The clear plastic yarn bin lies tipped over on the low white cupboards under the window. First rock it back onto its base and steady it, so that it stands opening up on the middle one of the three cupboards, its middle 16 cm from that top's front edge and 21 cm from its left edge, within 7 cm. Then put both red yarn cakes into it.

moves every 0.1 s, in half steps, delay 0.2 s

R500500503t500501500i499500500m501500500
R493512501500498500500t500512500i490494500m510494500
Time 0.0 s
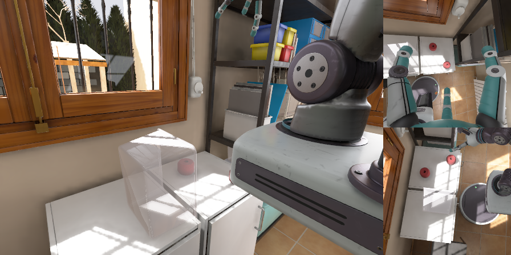C517 R540461413479573565597508522119t500431623i559534623m441534623e569428323

R479530498499494501500
R463548496496490501500t500510499i491495499m509495499
R452560496496486501500t500506499i491495499m509495499
R442572494497484503500t500506500i491495500m509495500
R434582491497482503500t500505500i496497500m504497500
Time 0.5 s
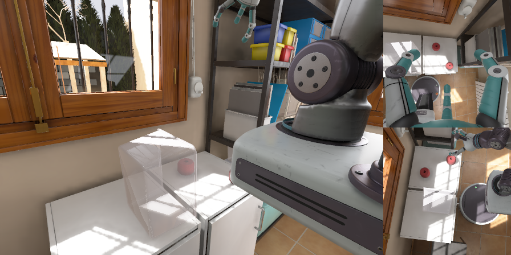C517 R533470412474574562595509529095t500445623i547527623m453527623e570427325

R430588490494482503500t500506500i496498500m504498500
R428590488494482503500t500499500
R427588490494482503500t500500501i491495500m509495500
R428586488494484503500t500503500i499499500m501499500
R432582487494484503500t500503500i498499500m502499500
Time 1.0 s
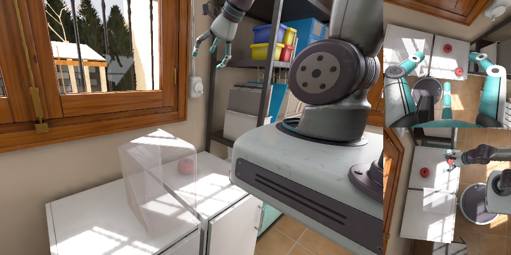C517 R515493410464576554590512543080t500449623i539523623m461522623e565426336

R438576487496486501500t500504500i503502500m497502500
R444568490496488501500t500502500i502501500
R451558492496490501500m498501500
R459550492497492503500
R465542492497494503500
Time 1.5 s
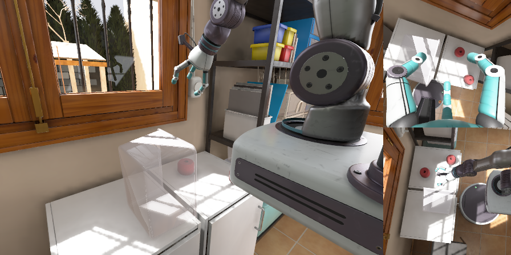C517 R500513407458578547584514552077t500454623i539523623m461523623e551429351

R478528494
R492512497
R499502499
hold
hold
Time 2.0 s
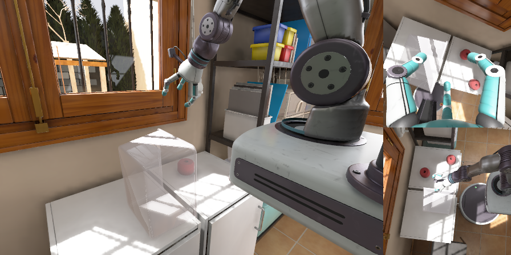C517 R494519406456578545582516554077t500454623i539523623m461523623e545432355

hold
hold
R503498503
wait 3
R504504502
R504514502e500514500
R501528501e501530499
R501540501e500542500
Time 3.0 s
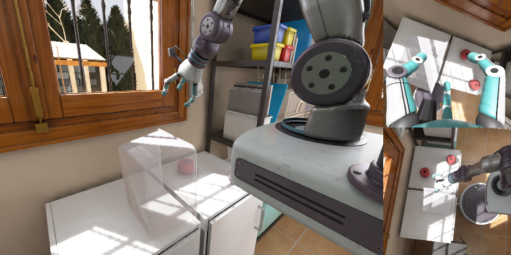C517 R494520406456578545582516554077t500454623i539523623m461523623e545433355

R501550501e496546504
R504550502e496546504
R504546502e497544503
R503542500e499542501
R501540501e500540500
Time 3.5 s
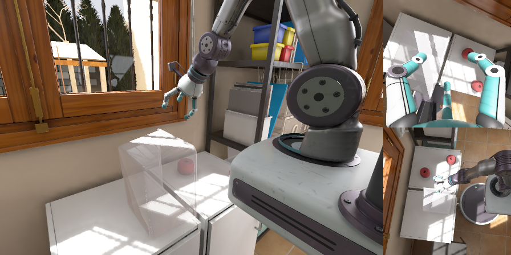C517 R494532406456578545582516554077t500454623i539523623m461523623e545445356

R501538501e501540499
R501538501e501540499
R503540500e500540500
R503538500e500540500
R503536503e503538497
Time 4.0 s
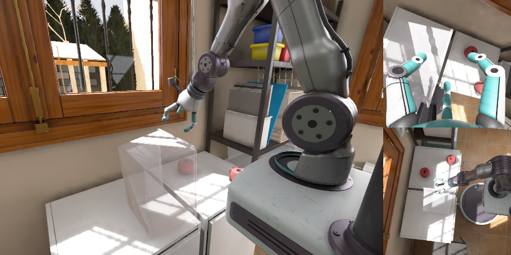C517 R494543406456578545582516554077t500454623i539523623m461523623e544456356

R503528503e507538493
R501514501e507522493
R503502500
hold
hold
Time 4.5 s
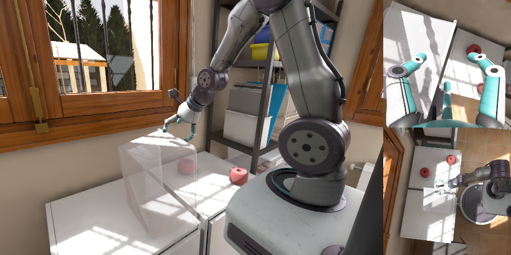C517 R494550406456578545582516554077t500454623i539523623m461523623e546463355

hold
R496530504506492497500t500502500i498499500m502499500
R487552504511484497500t500505500i496497500m504497500
R475536488514478498500
R464508468513472499500t500505500i496497500m504497500
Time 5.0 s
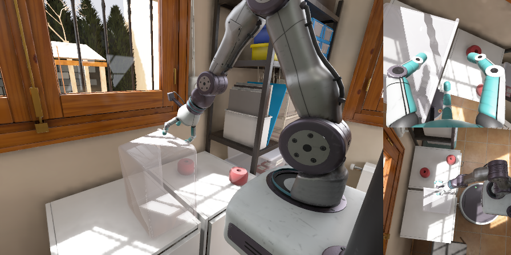C517 R493554407455577545580513558076t500455623i539522623m461522623e544464357

R458490447513468499500t500505500i496497500m504497500
R455482438513466499500t500505500i496497500m504497500
R460482444510470499500t500505500i496498500m504498500
R469488455507476499500t500505500i496498500m501499500
R473492463506480500500t500505500i496497500m499500500
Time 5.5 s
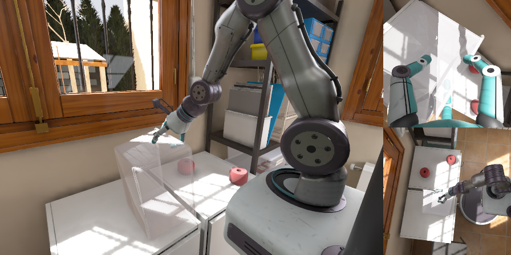C517 R482554395444572540560502580060t500464623i532518623m468519623e538465354

R474492464506482500500t500505500i496497500
R475494465506482500500t500505500i496497500
R477496467508480500500t500505500i496497500
R477498467508480500500t500506500i496497500
R478500465507482499500t500505500i496497500
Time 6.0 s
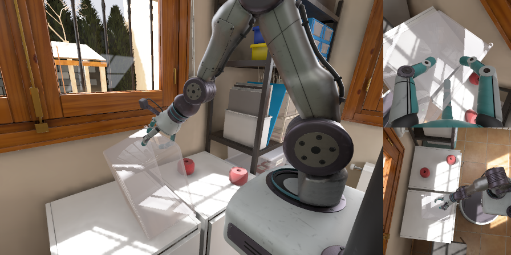C517 R475552385438570534545496589050t500472623i526515623m467519623e537465351

R475500463504482499500t500506500i496497500
R473502460504482499500t500505500i496497500
R471504464503484500500t500505500i496497500
R470506471503486500500t500505500i496497500
R472504477503488500500t500505500i496497500
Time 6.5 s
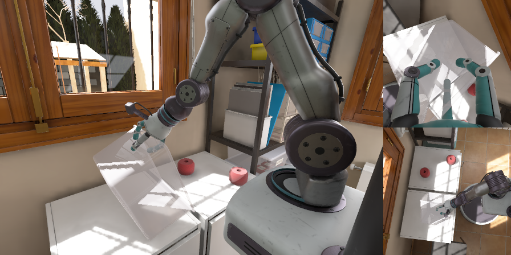C517 R467553375434570527529491595040t500480623i520511623m467519623e534466348

R477502478503488500500t500505500i495497500
R479500481503490500500t500505500i495497500
R481502483501490499500t500505500i495497500
R481502483501492499500t500506500i495497500
R481502483500494500500t500506500i495497500
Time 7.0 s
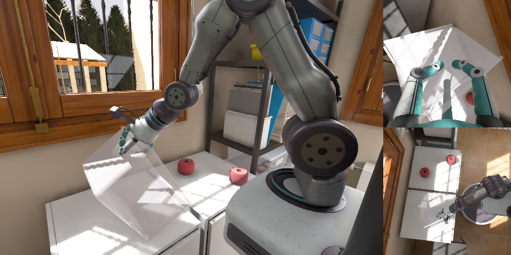C517 R460554370432570522519488597030t500488623i513508623m467519623e530467347

R482502484500494500500t500506500i495497500
R482504484499494499500t500506500i495497500
R490502490i495497499
Ri495497499
Rt500505497i495497497m505497499
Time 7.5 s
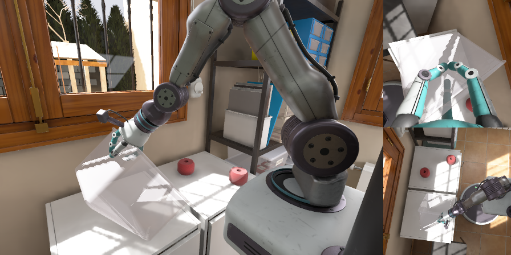C517 R455554365431570519514488598020t500495624i507504624m467519623e527469346

Rt500502499i496497499m504498500
R501500501m504498500
Rm504498500
Rm504498500
Rm504498500
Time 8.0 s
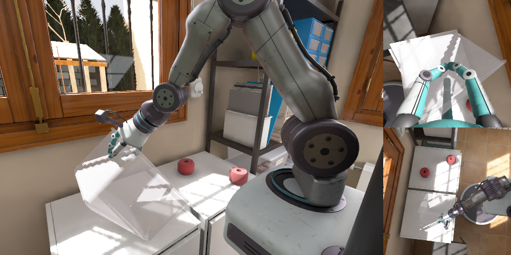C517 R455554365431570519514488598016t500495624i506504625m472516623e527469346

Rm504498501
Rm504498501
Rm504498500
Rm505497500
Rm505497500
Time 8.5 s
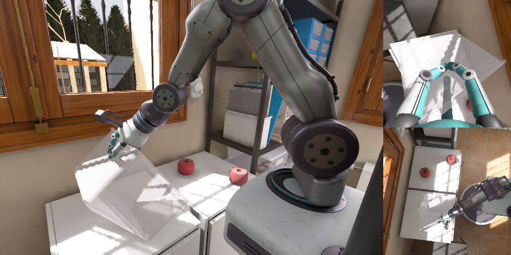C517 R455554365431570519514488598012t500495624i506504625m477513624e527469346

Rm505497500
Rm505497500
Rt500501499m505497500
Rm505497500
Rm505497500
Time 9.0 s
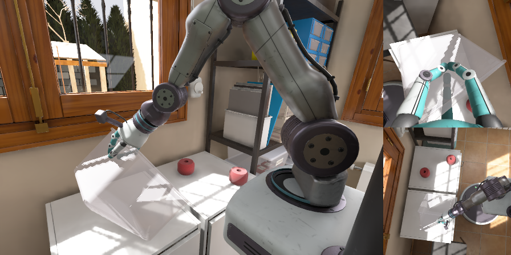C517 R455554365431570519514488598006t500495624i506503625m484509624e527469346

R500500500t500502499m506497500
R489502491499498499500m506497500
R478506482497496497500m502499499
R471512478496496496500t500507496i491495494m507496495
R468518478496494496500t500511494i485492491m512493492
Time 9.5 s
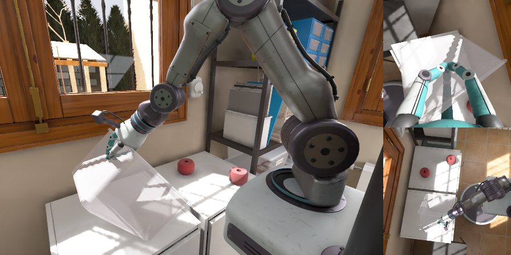C517 R452555363432571517513489599002t500495624i506503625m490506625e525470345

R467524477500490494500t500512493i485491490m513493492
R465530478503486492500t500513493i484491489m513493492
R465540481506482489500t500513492i484491488
R467544482509480489500
R472550485512478489500m513493492
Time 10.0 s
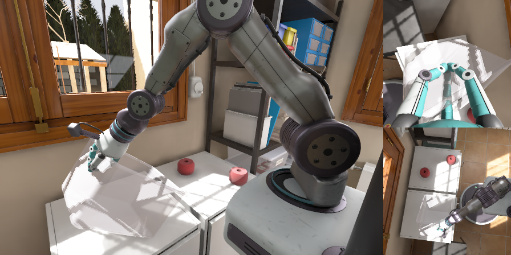C517 R442563357436576511502487599000t500496624i504503624m492505622e516477344

R473554489512478489500
R476560492509484492500t500512493i485492490m511493493
R480564494504490493500t500511494i487492491m510494494
R485564495502494493500t500512493i485491490m511494493
R486560497500498494500t500511494i487492491m510494494
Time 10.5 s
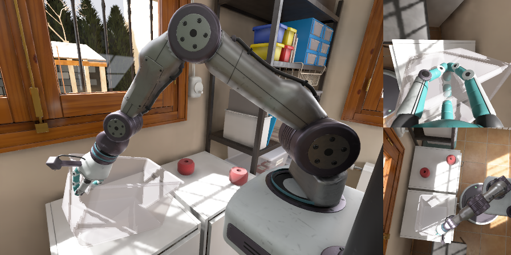C517 R435579354442581508484479597000t500496624i504503624m492505622e505490344

R489554497499500496500t500509495i488493492m508495495
R492546494
R492536488497498500500t500510495i486492491m511493494
R492526483t500511494i485492490m514492492
R495514483t500512493i484491489m517490491
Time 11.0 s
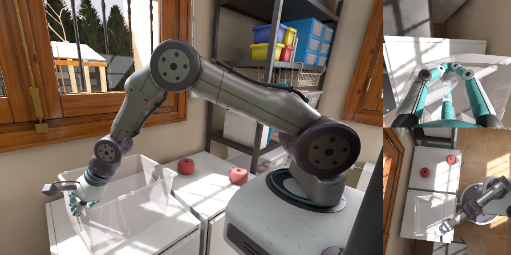C517 R431592354446584508482480596002t500496623i505503624m488507623e498501345

hold
Ri483492489
Ri483492489
R498504474t499510494i484493490m517491491
R498512472497498503500t499509495i485494491m516491492
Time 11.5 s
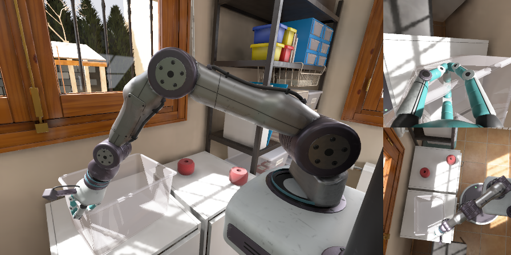C517 R431594355447585508481479596002t500496623i505503624m487507623e498503345

R497518470498496504500t499508496i486495492m515492493
R498518469498496504500t499508496i486496492m515492493
R497518467498496504500t499507496i487496493m515492493
R497518467t499507496i487497493m515492493
R497520467498496504500t500509495i488493493m514492494
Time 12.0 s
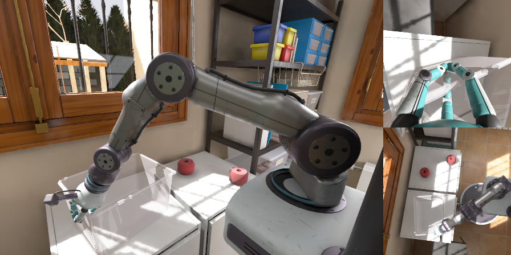C517 R431597355447585508478478595004t500496623i505503624m486508623e497505345

Rt500508496
R498518469
Ri488493493
hold
R499514479497500503500t500505497i491495495m510494496
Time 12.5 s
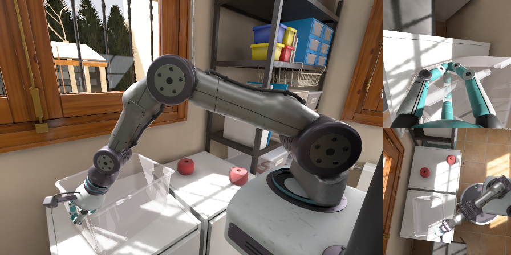C517 R431597354447584507477477595004t500497623i506503624m485508624e496506345

R502506493499500501500t500501499i497498498m503498499
R503498506500500500500t500498500i501500500m499501500
R501498501t500497500i503501500m497502500
R497492491t500494500i505503500m495503500
R497474489t500480499i517510498m485509499
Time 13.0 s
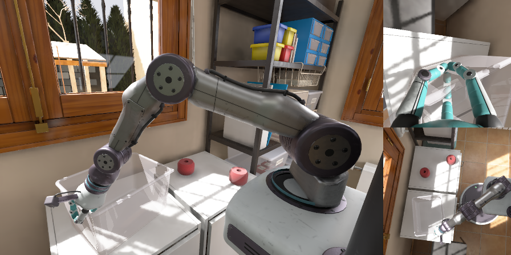C517 R431597355448585508476476594008t500494623i507504624m484509624e497505345

R497452489499498501500t500473500i525515499m473516498
R496432490t500464500i531518499m468518498
R502418496499500501500t500462500i533519500m469518499
R518410513496508501500t500464499i529517499
R539416532493520501500t500478499i520511499m490506500
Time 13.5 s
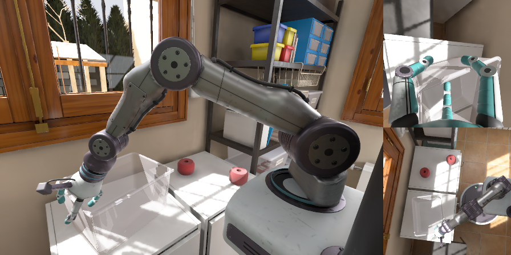C517 R430583353447584507476477594086t500453624i540523624m450529623e501496344

R567446553487534501500m498501500
R587478569483544502500
R594494573483548502500
R593498572483550502500
R593500572482552504500
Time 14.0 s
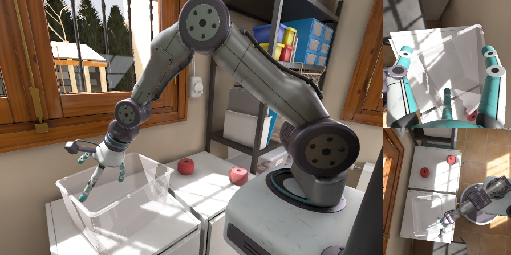C517 R448571366448584514507488599119t500431623i560534623m441534623e513480349

R591502573483552505500
R591502573483554505500
R594500573483556505500
R594502573484556507500
R594504573484558507500
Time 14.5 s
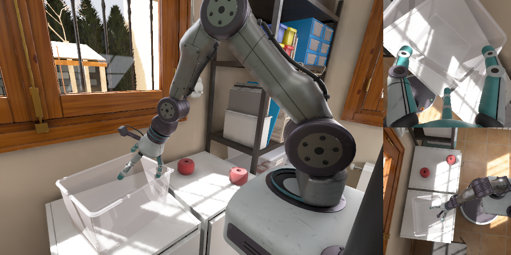C517 R472571383452584524553506584119t500431623i560534623m441534623e524474356

R594508573484560509500
R594510573484562509500
R596514572487562510500
R596520572488562511500
R596524572488562511500
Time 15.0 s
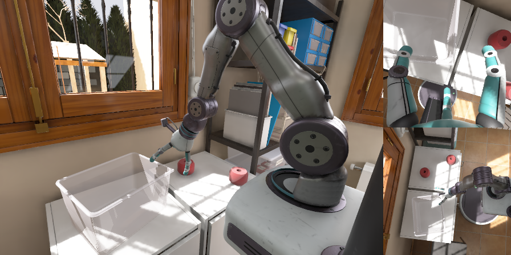C517 R495574400461585536588522542119t500431623i560534623m441534623e532472366

R594526570488562511500
R594530568490562512500
R594534568491562514500
R594538568491560514500
R593540566494560514500
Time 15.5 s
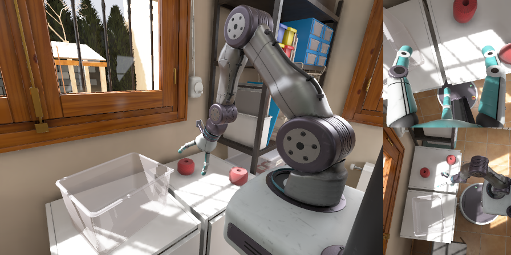C517 R518581417474585545593535487119t500431623i560534623m441534623e539477379

R595540565495558515500
R593538563495558515500
R593538563495558515500
R592540562495556515500
R589538559497552514500
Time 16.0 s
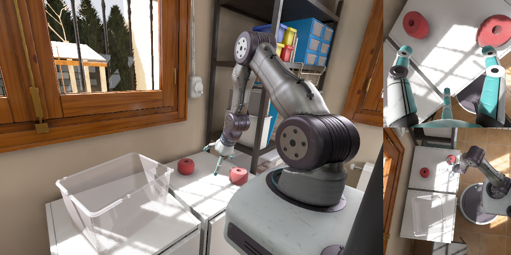C517 R541591433488585550566545440119t500431623i560534623m441534623e550487393

R583534556500546514500
R574530549500542511500
R565528543500536511500
R556524535500530508500
R543518525501522507500
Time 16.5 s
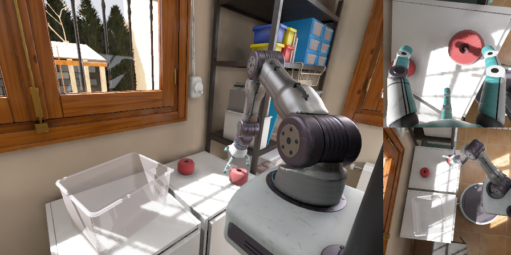C517 R560600447498586551531549419119t500431623i560534623m441534623e562497401

R527508513501512504500
hold
R504500499
R501500499500500500500
R501506499t500505500i496497500m504497500
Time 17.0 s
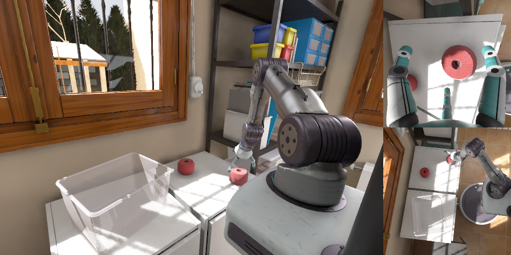C517 R566602451500586552520550416119t500431623i560534623m441534623e565500403

R499532501
R496558504t500505500i496498500m504498500
R497566506t500503500i497498500m504498500
R498558507t500503500i496498500m504498500
R500544506t500503500m504498500
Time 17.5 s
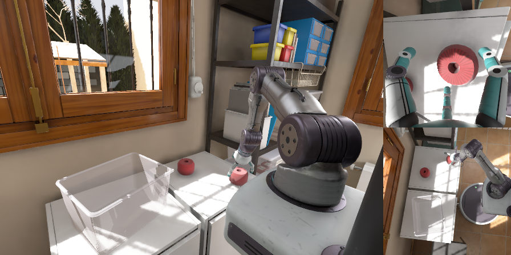C517 R565613452500586551520550416111t500438623i554531624m446531623e565510406

R500528503t500503500i497498500m504498500
R500512500t500503500i497498500m504498500
Rt500503500i497498500m504498500
R501500499t500503500i501501500m504498500
Rt500503500m504498500
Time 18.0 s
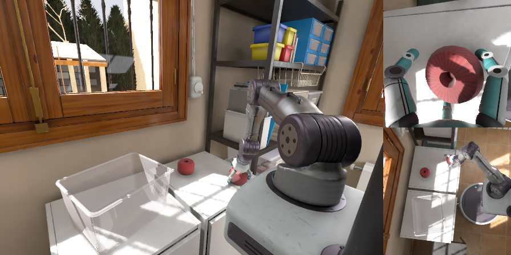C517 R565619453500586551520550416100t500443624i549529624m452528623e565516408

Rt500503500m499500500
Rt500503500
Rt500503500i501500500
Rt500503500
Rt500498500m501500500
Rt500501500i494497501m506496501
Rt500502500i497498500m504498500
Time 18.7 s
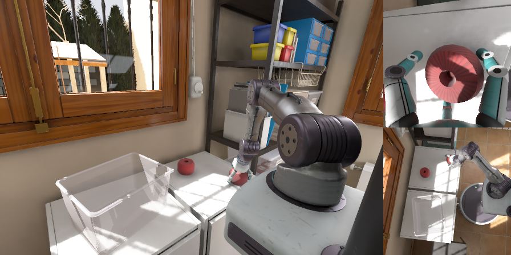C517 R565620453500586551520550416098t500448624i552530624m452528623e565516408

Rm503498500
Ri502501500m499501500
Ri502501500
Rt500501500
hold
Rt500499500i496498501m503498500
Rt500505500i490494501m510494500
Rt500501500i497498500m503498500
Ri502501500m498501500
R499498499i503502500
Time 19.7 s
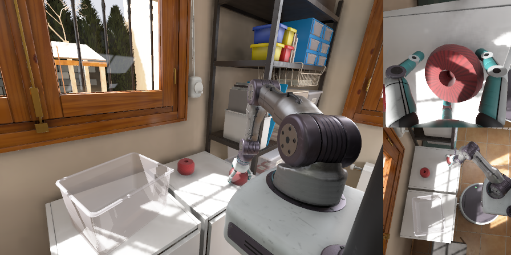C517 R565620453500586551520550416091t500452624i549529624m455526623e565516408

hold
Rt500501500
Rt500498500m501500500
Rt500503500i493496501m507496500
Rt500508500i486492502m513492500
Rt500511500i483490502m516491500
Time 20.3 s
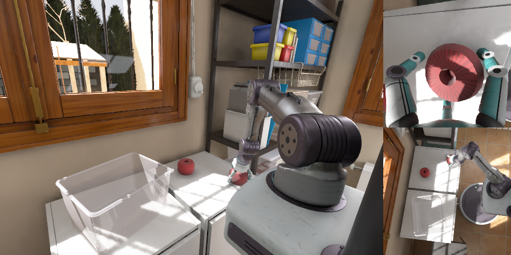C517 R565619453500586551520550416093t500451624i552530624m455526624e565516408

hold
hold
Rt500507499
hold
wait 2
R496482498500498500500
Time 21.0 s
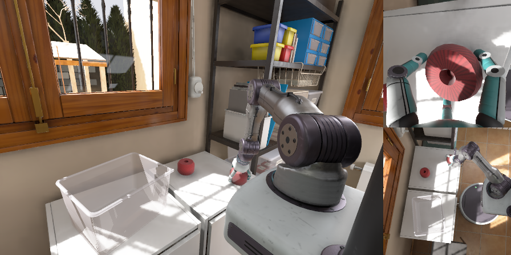C517 R565619453500586551520550416085t500455623i548528625m459524624e565516408

R490462496
R483444491500494500500
R471432487500492500500
R450428479500486500500
R430430470500482500500i490494500m510494499
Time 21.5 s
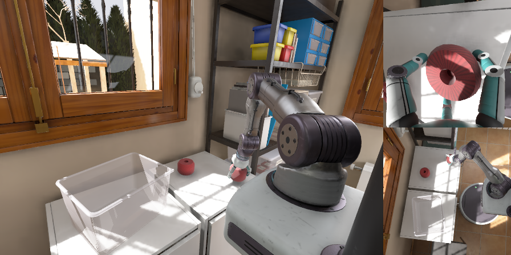C517 R562610452499586551523550417082t500456623i546527625m460523624e562506405

R420434465500480500500
R416436464497478500500
R415438462497476500500
R412438462500476500500
R412440462500474500500
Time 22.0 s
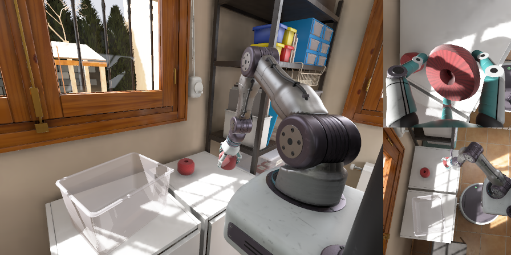C517 R543592443490586550537550422081t500456623i545526625m461523624e551489394

R410442461497474500500
R408446461497474500500t500507500i492494501m508494499
R405452461499474501500i492494501m508494499
R402460458499472501500i493494500m508493499
R398468456497470500500t500506500i493494500m508493499
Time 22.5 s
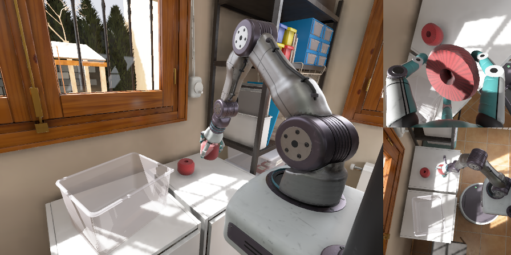C517 R520577433479587546555549432079t500457623i545526625m461522624e542478381

R396478455497470500500i493494500m508493499
R395486453499472501500i493494501m507493500
R394492452499472501500i493494501m507493500
R394498452500472500500i494494501m507493500
R395500451500474500500t500513498i487490498m513489497
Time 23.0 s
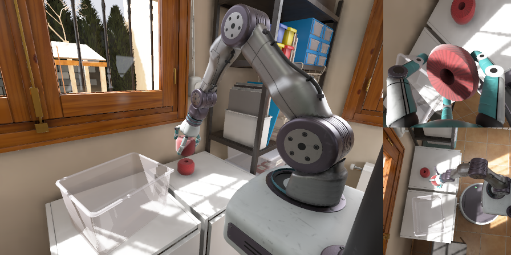C517 R496571423470587539570548446079t500457623i544525625m462522624e535476374

R395500451497476500500i488490498m513489497
R397500452500476500500t500512499i488490498m513489497
R399500452500476500500i488490498m512489497
R405502455500480500500i488490499m512489497
R415506460499482501500i488490499m512489497
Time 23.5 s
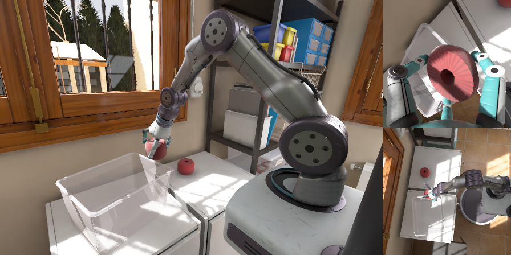C517 R466570410462588529582546465075t500460623i543525624m463521623e520483368

R437522469500488500500i489490500m512489498
R460534478500492500500i489490500m511489498
R480526488i489490500m511489498
Ri489490499m511489498
Ri490490499m511489498
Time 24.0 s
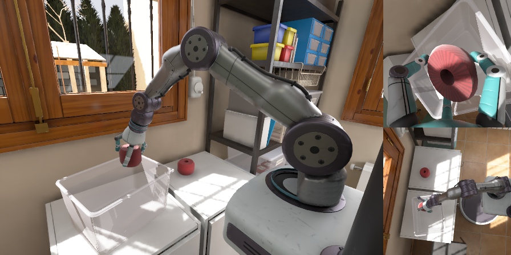C517 R449576403460589523586545475074t500460623i542524624m463521623e511492366

Ri490490499m511489498
Ri490491500m511489498
Ri489490500m510489498
Ri487489499m507491498
R504498502i487489499m506492498
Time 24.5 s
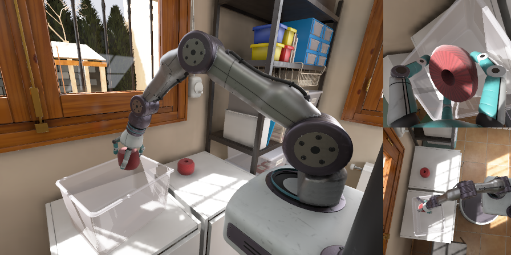C517 R448576402460588523586546475069t500463623i543525623m467519623e511492366

Ri487489499m506492498
Ri487489499m506492498
Ri488489499m506492499
Ri488489499m506493499
R503510500i488489499m506493499
R503534500t500505499i488489499m506493499
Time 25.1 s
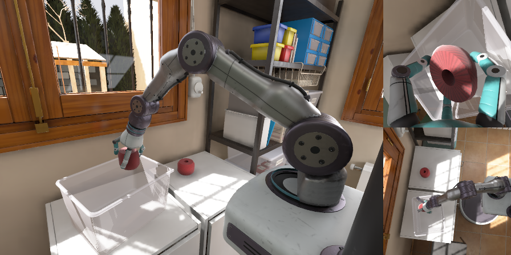C517 R448576402460588523585546475068t500464623i542524623m467519623e511492366

R504558502i488489499m506493499
R504574502i488489500m506493499
R506578500i489489500m506493499
R504578499i489489500m506493499
R504572499i489489499m506493499
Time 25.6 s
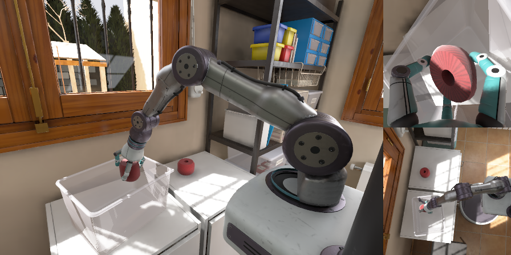C517 R448592402460589523586545475067t500464622i542524624m467519623e506502369

R506566500i489489499m506493499
R504560502i489489499m506493499
R503554500501500501500i489489499m506493499
R503546500i489489499m506494499
R504538502i489488499m506494499
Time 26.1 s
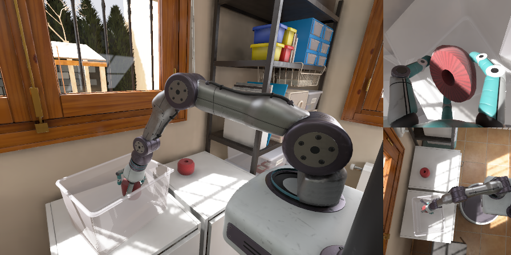C517 R448610402460588523585546475067t500464622i541524624m468519623e502516371

R504532502i490488499m506494499
R503528500t500505500i490488499m506494499
R503518500i490488499m506494499
Ri490488499m506494499
Ri489488499m506494499
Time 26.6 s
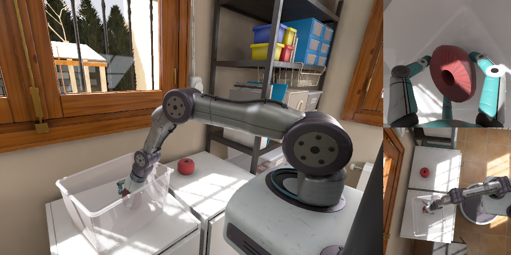C517 R448619402459588524585546476066t500466622i541524623m468519623e501523372

Ri489488499m506495499
Ri490488499m506495499
Rt500502500i495494500m503497500
Rt500499500i500500501m500500501
Rt500498500i502501500m498501500
Rt500495500i503502500m496502500
Rt500486500i508505499m489507500
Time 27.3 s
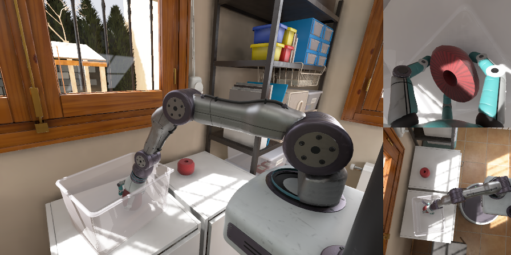C517 R448619402459588523585546475067t500465623i543525624m468519623e501523372

Rt500475500i518511498m476514499
Rt500473501i515509499m475514500
Rt500482501i508505500m484510500
hold
Rt500497499
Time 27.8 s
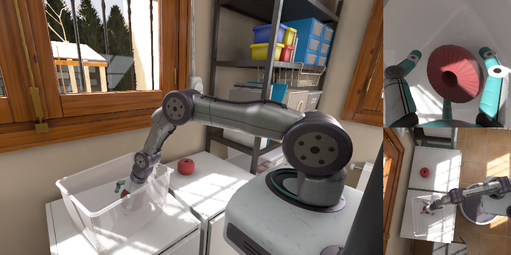C517 R448619402459588524585546476119t500437624i560535623m443533623e501523372

hold
hold
hold
hold
R504498502i499499500m499501499
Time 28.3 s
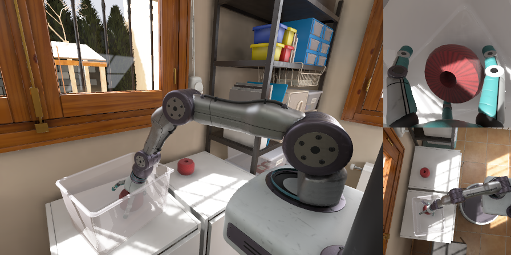C517 R448619402459588523585546475119t500432623i560534623m441534623e501523372

hold
R501496501
hold
Ri501500500m501500500
hold
R504486502
R504466502
R503442500
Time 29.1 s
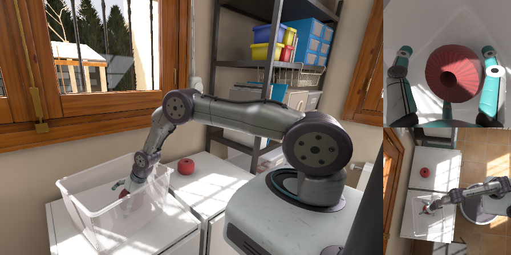C517 R448618402459588523585546476119t500432623i560534623m441534623e501522372

R501422501
R501408501
R501396501
R501390501
R501388501
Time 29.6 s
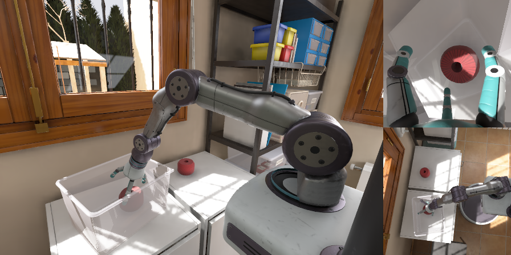C517 R448599402459588524585546476119t500432623i560534623m441534623e505504370

R512396516500504500500
R530412538500510500500
R548440559501516501500
R563472575503520503500
R570496585503522503500
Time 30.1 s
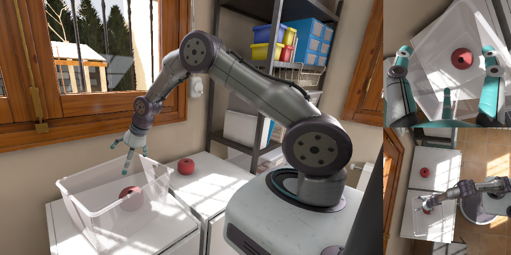C517 R452573407460588526584547472119t500431623i560534623m441534623e515488369

R574506590503524503500
R574514590503524503500
R573524588503524503500
R573534585503522503500
R570542582503522503500
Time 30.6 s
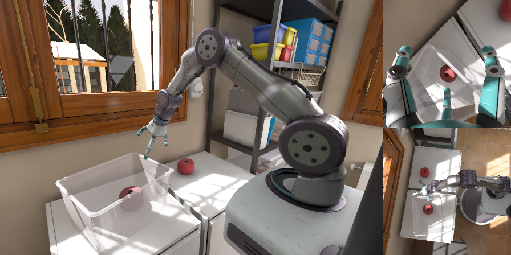C517 R470573429464586536575550456119t500431623i560534623m441534623e522489379

R569548578503520503500
R567554577504520502500
R565558574504518502500
R559558568504518502500
R554554559504516502500
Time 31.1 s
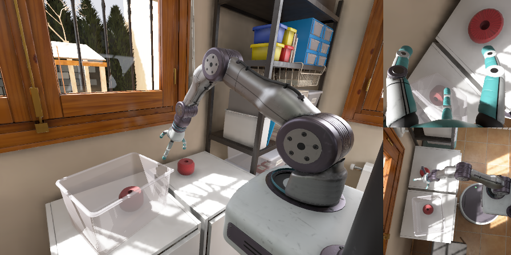C517 R487586451470585544564552443119t500431623i560534623m441534623e528501392

R550548552504514502500
R543542545504510502500
R533534538503508500500
R525522526501506501500
R514510512
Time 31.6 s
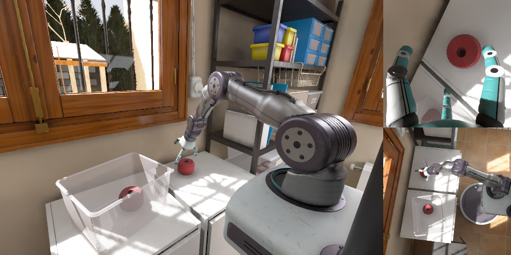C517 R499600465475583550556554437119t500431623i560534623m441534623e532515400

hold
hold
R503498500500500500500
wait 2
R498528504t500506500i496497500m505497500
R497556511
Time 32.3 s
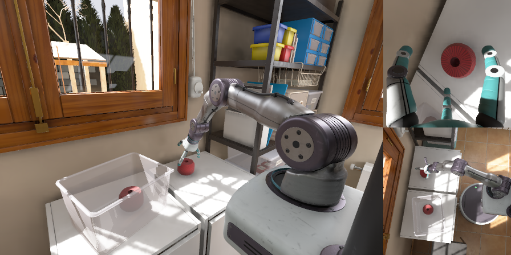C517 R502602468476583550554555436119t500431623i560534623m441534623e533517401

R495564513t500505500m504497500
R497558511t500503500i497498499m504498500
R498544507t500503500i497498500m504497500
R500530503i496498500m504498500
R501514501t500503500i496498500m504498500
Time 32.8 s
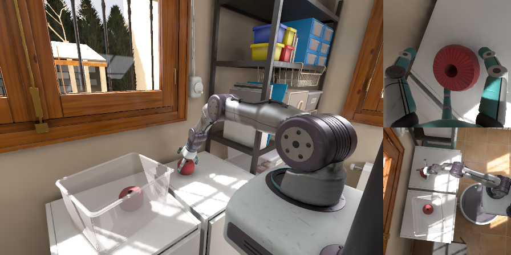C517 R500616471476583550554554436109t500439623i554531623m448530623e533533402

Rt500503500i496498500m504498500
Rt500503500i496498500m504497500
Rt500503500i496498500m504497500
Rt500503500i501500500m500500501
Rt500503500m499500500
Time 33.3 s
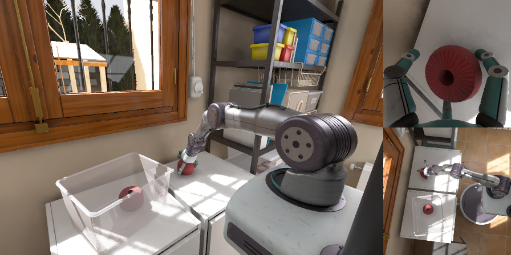C517 R500619471476583550554554436098t500445623i549528623m453527623e533536402

Rt500503500
Rt500503500
Rt500503500
Rt500499500i497498500m503498500
Rt500503500i491495501m509495501
Rt500508501i485491502m515491501
Rt500511500i483490501m517490500
Rt500508500
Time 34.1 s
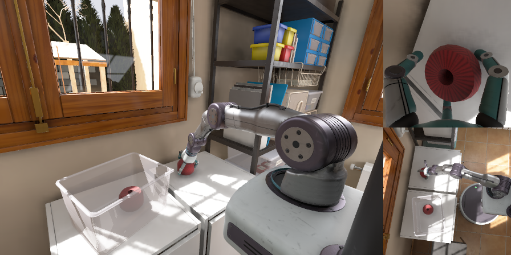C517 R500619471476583550554555436091t500451623i548528623m454527623e533536402

Rm516491500
hold
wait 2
R500480497
R496460493
R489440486500496500500i488493500
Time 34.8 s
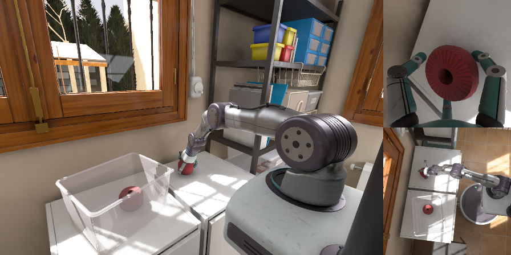C517 R500617471476583550554555436085t500454624i545526624m457525624e533534402

R481430474500494500500
R470426457500490500500t500506500m512493500
R458426441499486499500
R449428432497484500500m512493500
R447432429497484500500m512492500
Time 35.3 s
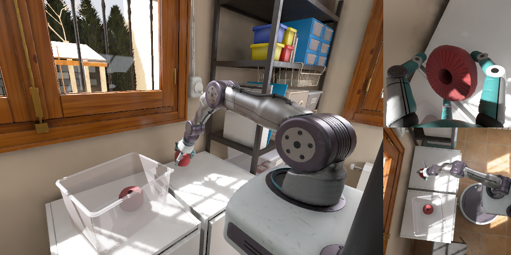C517 R493599462472583549559555440083t500454624i543525624m458524624e529513398

R445434428497482500500m511492500
R445434428499482499500i491494501m511492500
R444436426499482499500i491494500m510492499
R441440424497480500500t500506500i491494500m510492499
R438448421499480499500i492493500m510492499
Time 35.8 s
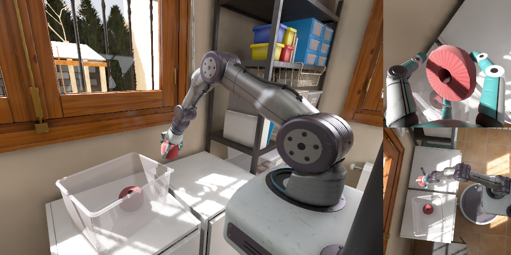C517 R479582443466583543568554450081t500454624i542524624m459524624e524496386

R437456416499478499500i492493500m510492500
R434464413499478499500i492493500m509492500
R434472411499476499500i492493500m509492500
R433482409499476499500i493493500m509491500
R433492409499476499500i493493500m509491500
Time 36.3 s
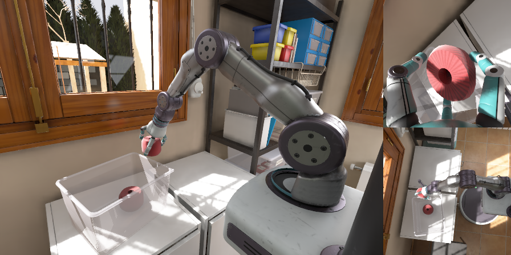C517 R462571421459584535577552464080t500455624i542524624m459524624e519487373

R433496409499476499500i493493500m509491500
R433498409497476500500i493493500m508491499
R433498409497478500500i493493500m508490499
R436498409500478500500i494493500m508490499
R441500415500478500500i494492500m508490500
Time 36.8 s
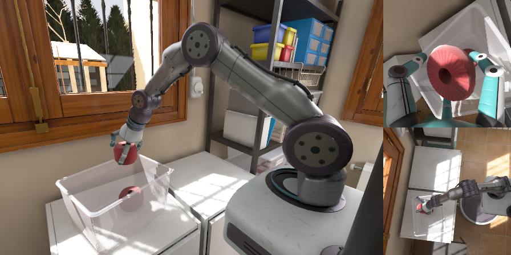C517 R443570398454585524584551481080t500455624i541524624m459523624e511489363

R448506425500482500500i494492500m507490500
R460520444499488501500t500506500i494492500m507490500
R474532461500492500500i494492500m507490500
R489524480i495492500m507490499
R499508493500498500500i495492500m507489499
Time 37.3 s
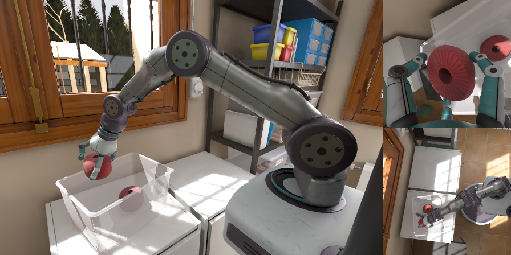C517 R430574381451586517586550494079t500455624i541524624m459523624e504495356

Ri495492500m507489500
Ri495492500m507489500
R504502502t500506500i495492500m507489500
R504522502i496492500m507489500
R504546502i496492500m507489500
R501566501i496492500m507489500
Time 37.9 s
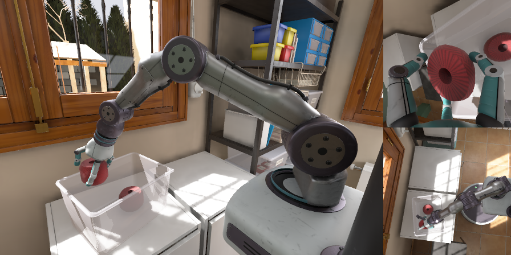C517 R430577380451586516586550494079t500456624i541524624m460523624e502497356

R503576500i496492500m506489499
R504578502i496492500m506489499
R504576502i496492500m506489499
R504570502t500506500i496492500m506489500
R506564500i496492500m506489500
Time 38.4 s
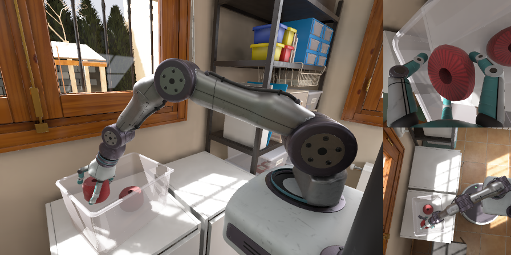C517 R430596380452586516587550494078t500456624i541524624m460523624e497511357

R506556500i496492500m506489500
R504550502i496492500m506489499
R504542502i497492500m506489499
R504536502i497492500m506488499
R504530502i497492500m506489500
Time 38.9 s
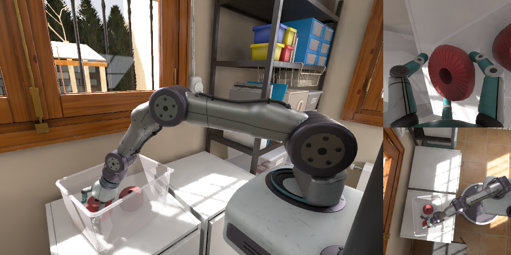C517 R430613380452586516586550494078t500457624i541524624m460523624e495524358

R504522502i497492500m505489500
R504512502i497492500m505489500
Ri496492500m505489500
Ri496492500m505490500
Ri496491500m504490500
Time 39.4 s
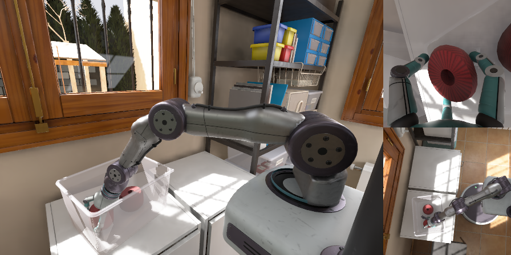C517 R430619380451586516586550494076t500458624i542524624m461522624e495528358

Rt500503500i496495500m504494500
R503500503t500501500i499498500m501498500
Rt500499500i501500500m499501500
Rt500496500i502501500m496502500
Rt500494500i504502500m495503500
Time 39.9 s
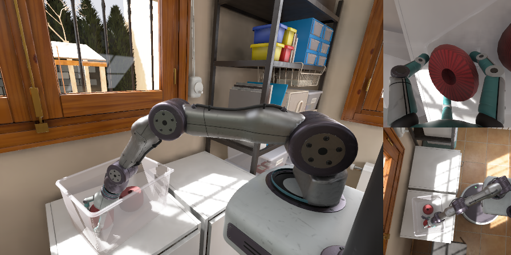C517 R430619380451586516586550494077t500458624i543525624m462522624e495528358

R503498503t500479499i516509499m484509499
Rt500476499m482511499
hold
hold
Rm496503500
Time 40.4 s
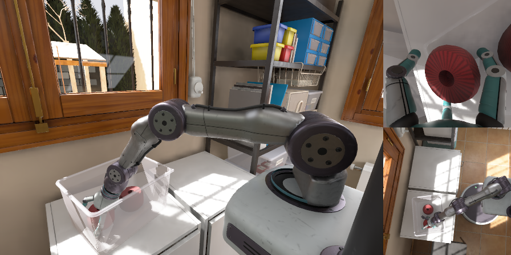C517 R430619380451586516586550494111t500439624i556532624m448530624e495528358

Rm496502499
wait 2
Rm497502498
hold
R504498504
R504494504
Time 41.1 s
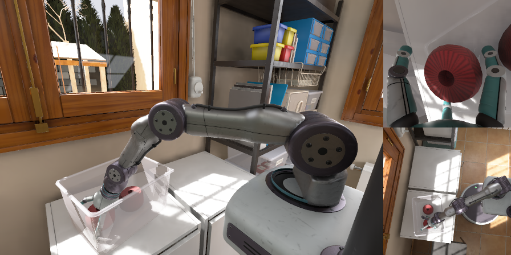C517 R430618379451586516586550494119t500431623i559534623m441534623e495528358

R503476503
R503454503m501499501
R503430503
R503412503m502499501
R501398501
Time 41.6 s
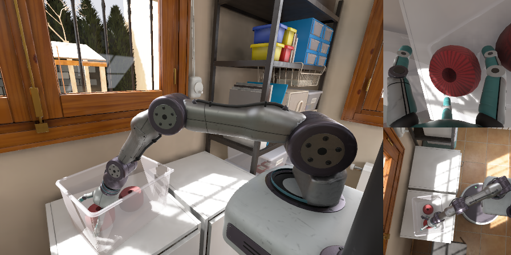C517 R430612380451586516586550494119t500431623i559534623m439535622e495520358

R501390501
R501386501
R503386500
R510388499
R523396495
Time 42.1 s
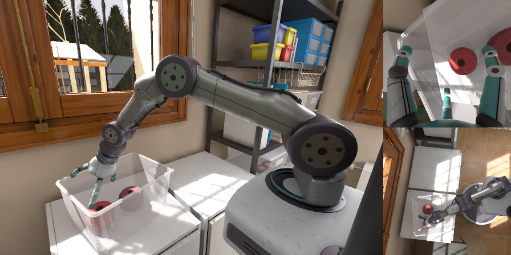C517 R430583380451586516586550494119t500431623i559534623m441534623e502499356

R536410491
R544424488
R544436488
R538450491
R524472496
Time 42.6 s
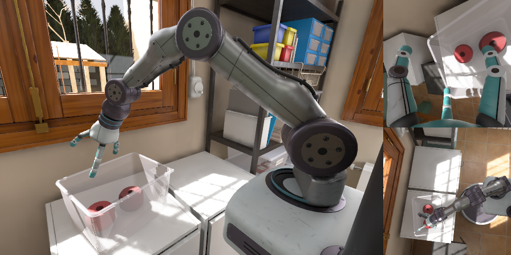C517 R438559377451586516586551494119t500431623i559534623m441534623e514481352

R510492499
hold
hold
hold
hold
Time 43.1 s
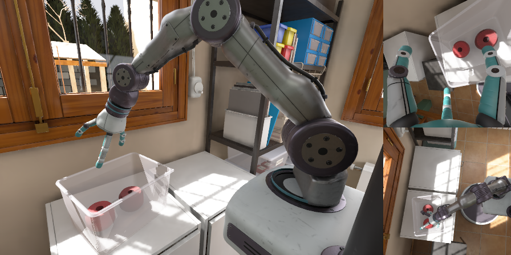C517 R442554376451586516586550494119t500431623i559534623m441534623e517478351

hold
hold
hold
hold
hold
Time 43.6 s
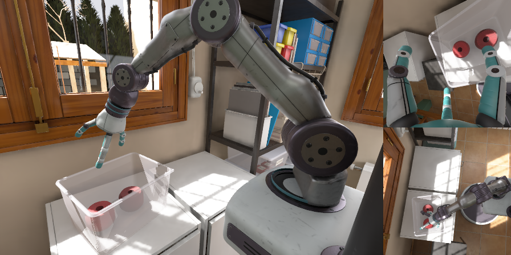C517 R442554376451586516586550494119t500431623i559534623m441534623e517478351

hold
hold
hold
hold
hold
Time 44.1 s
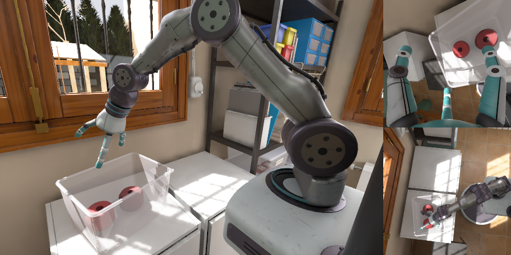C517 R442554376451586516586550494119t500431623i559534623m441534623e517478351

done
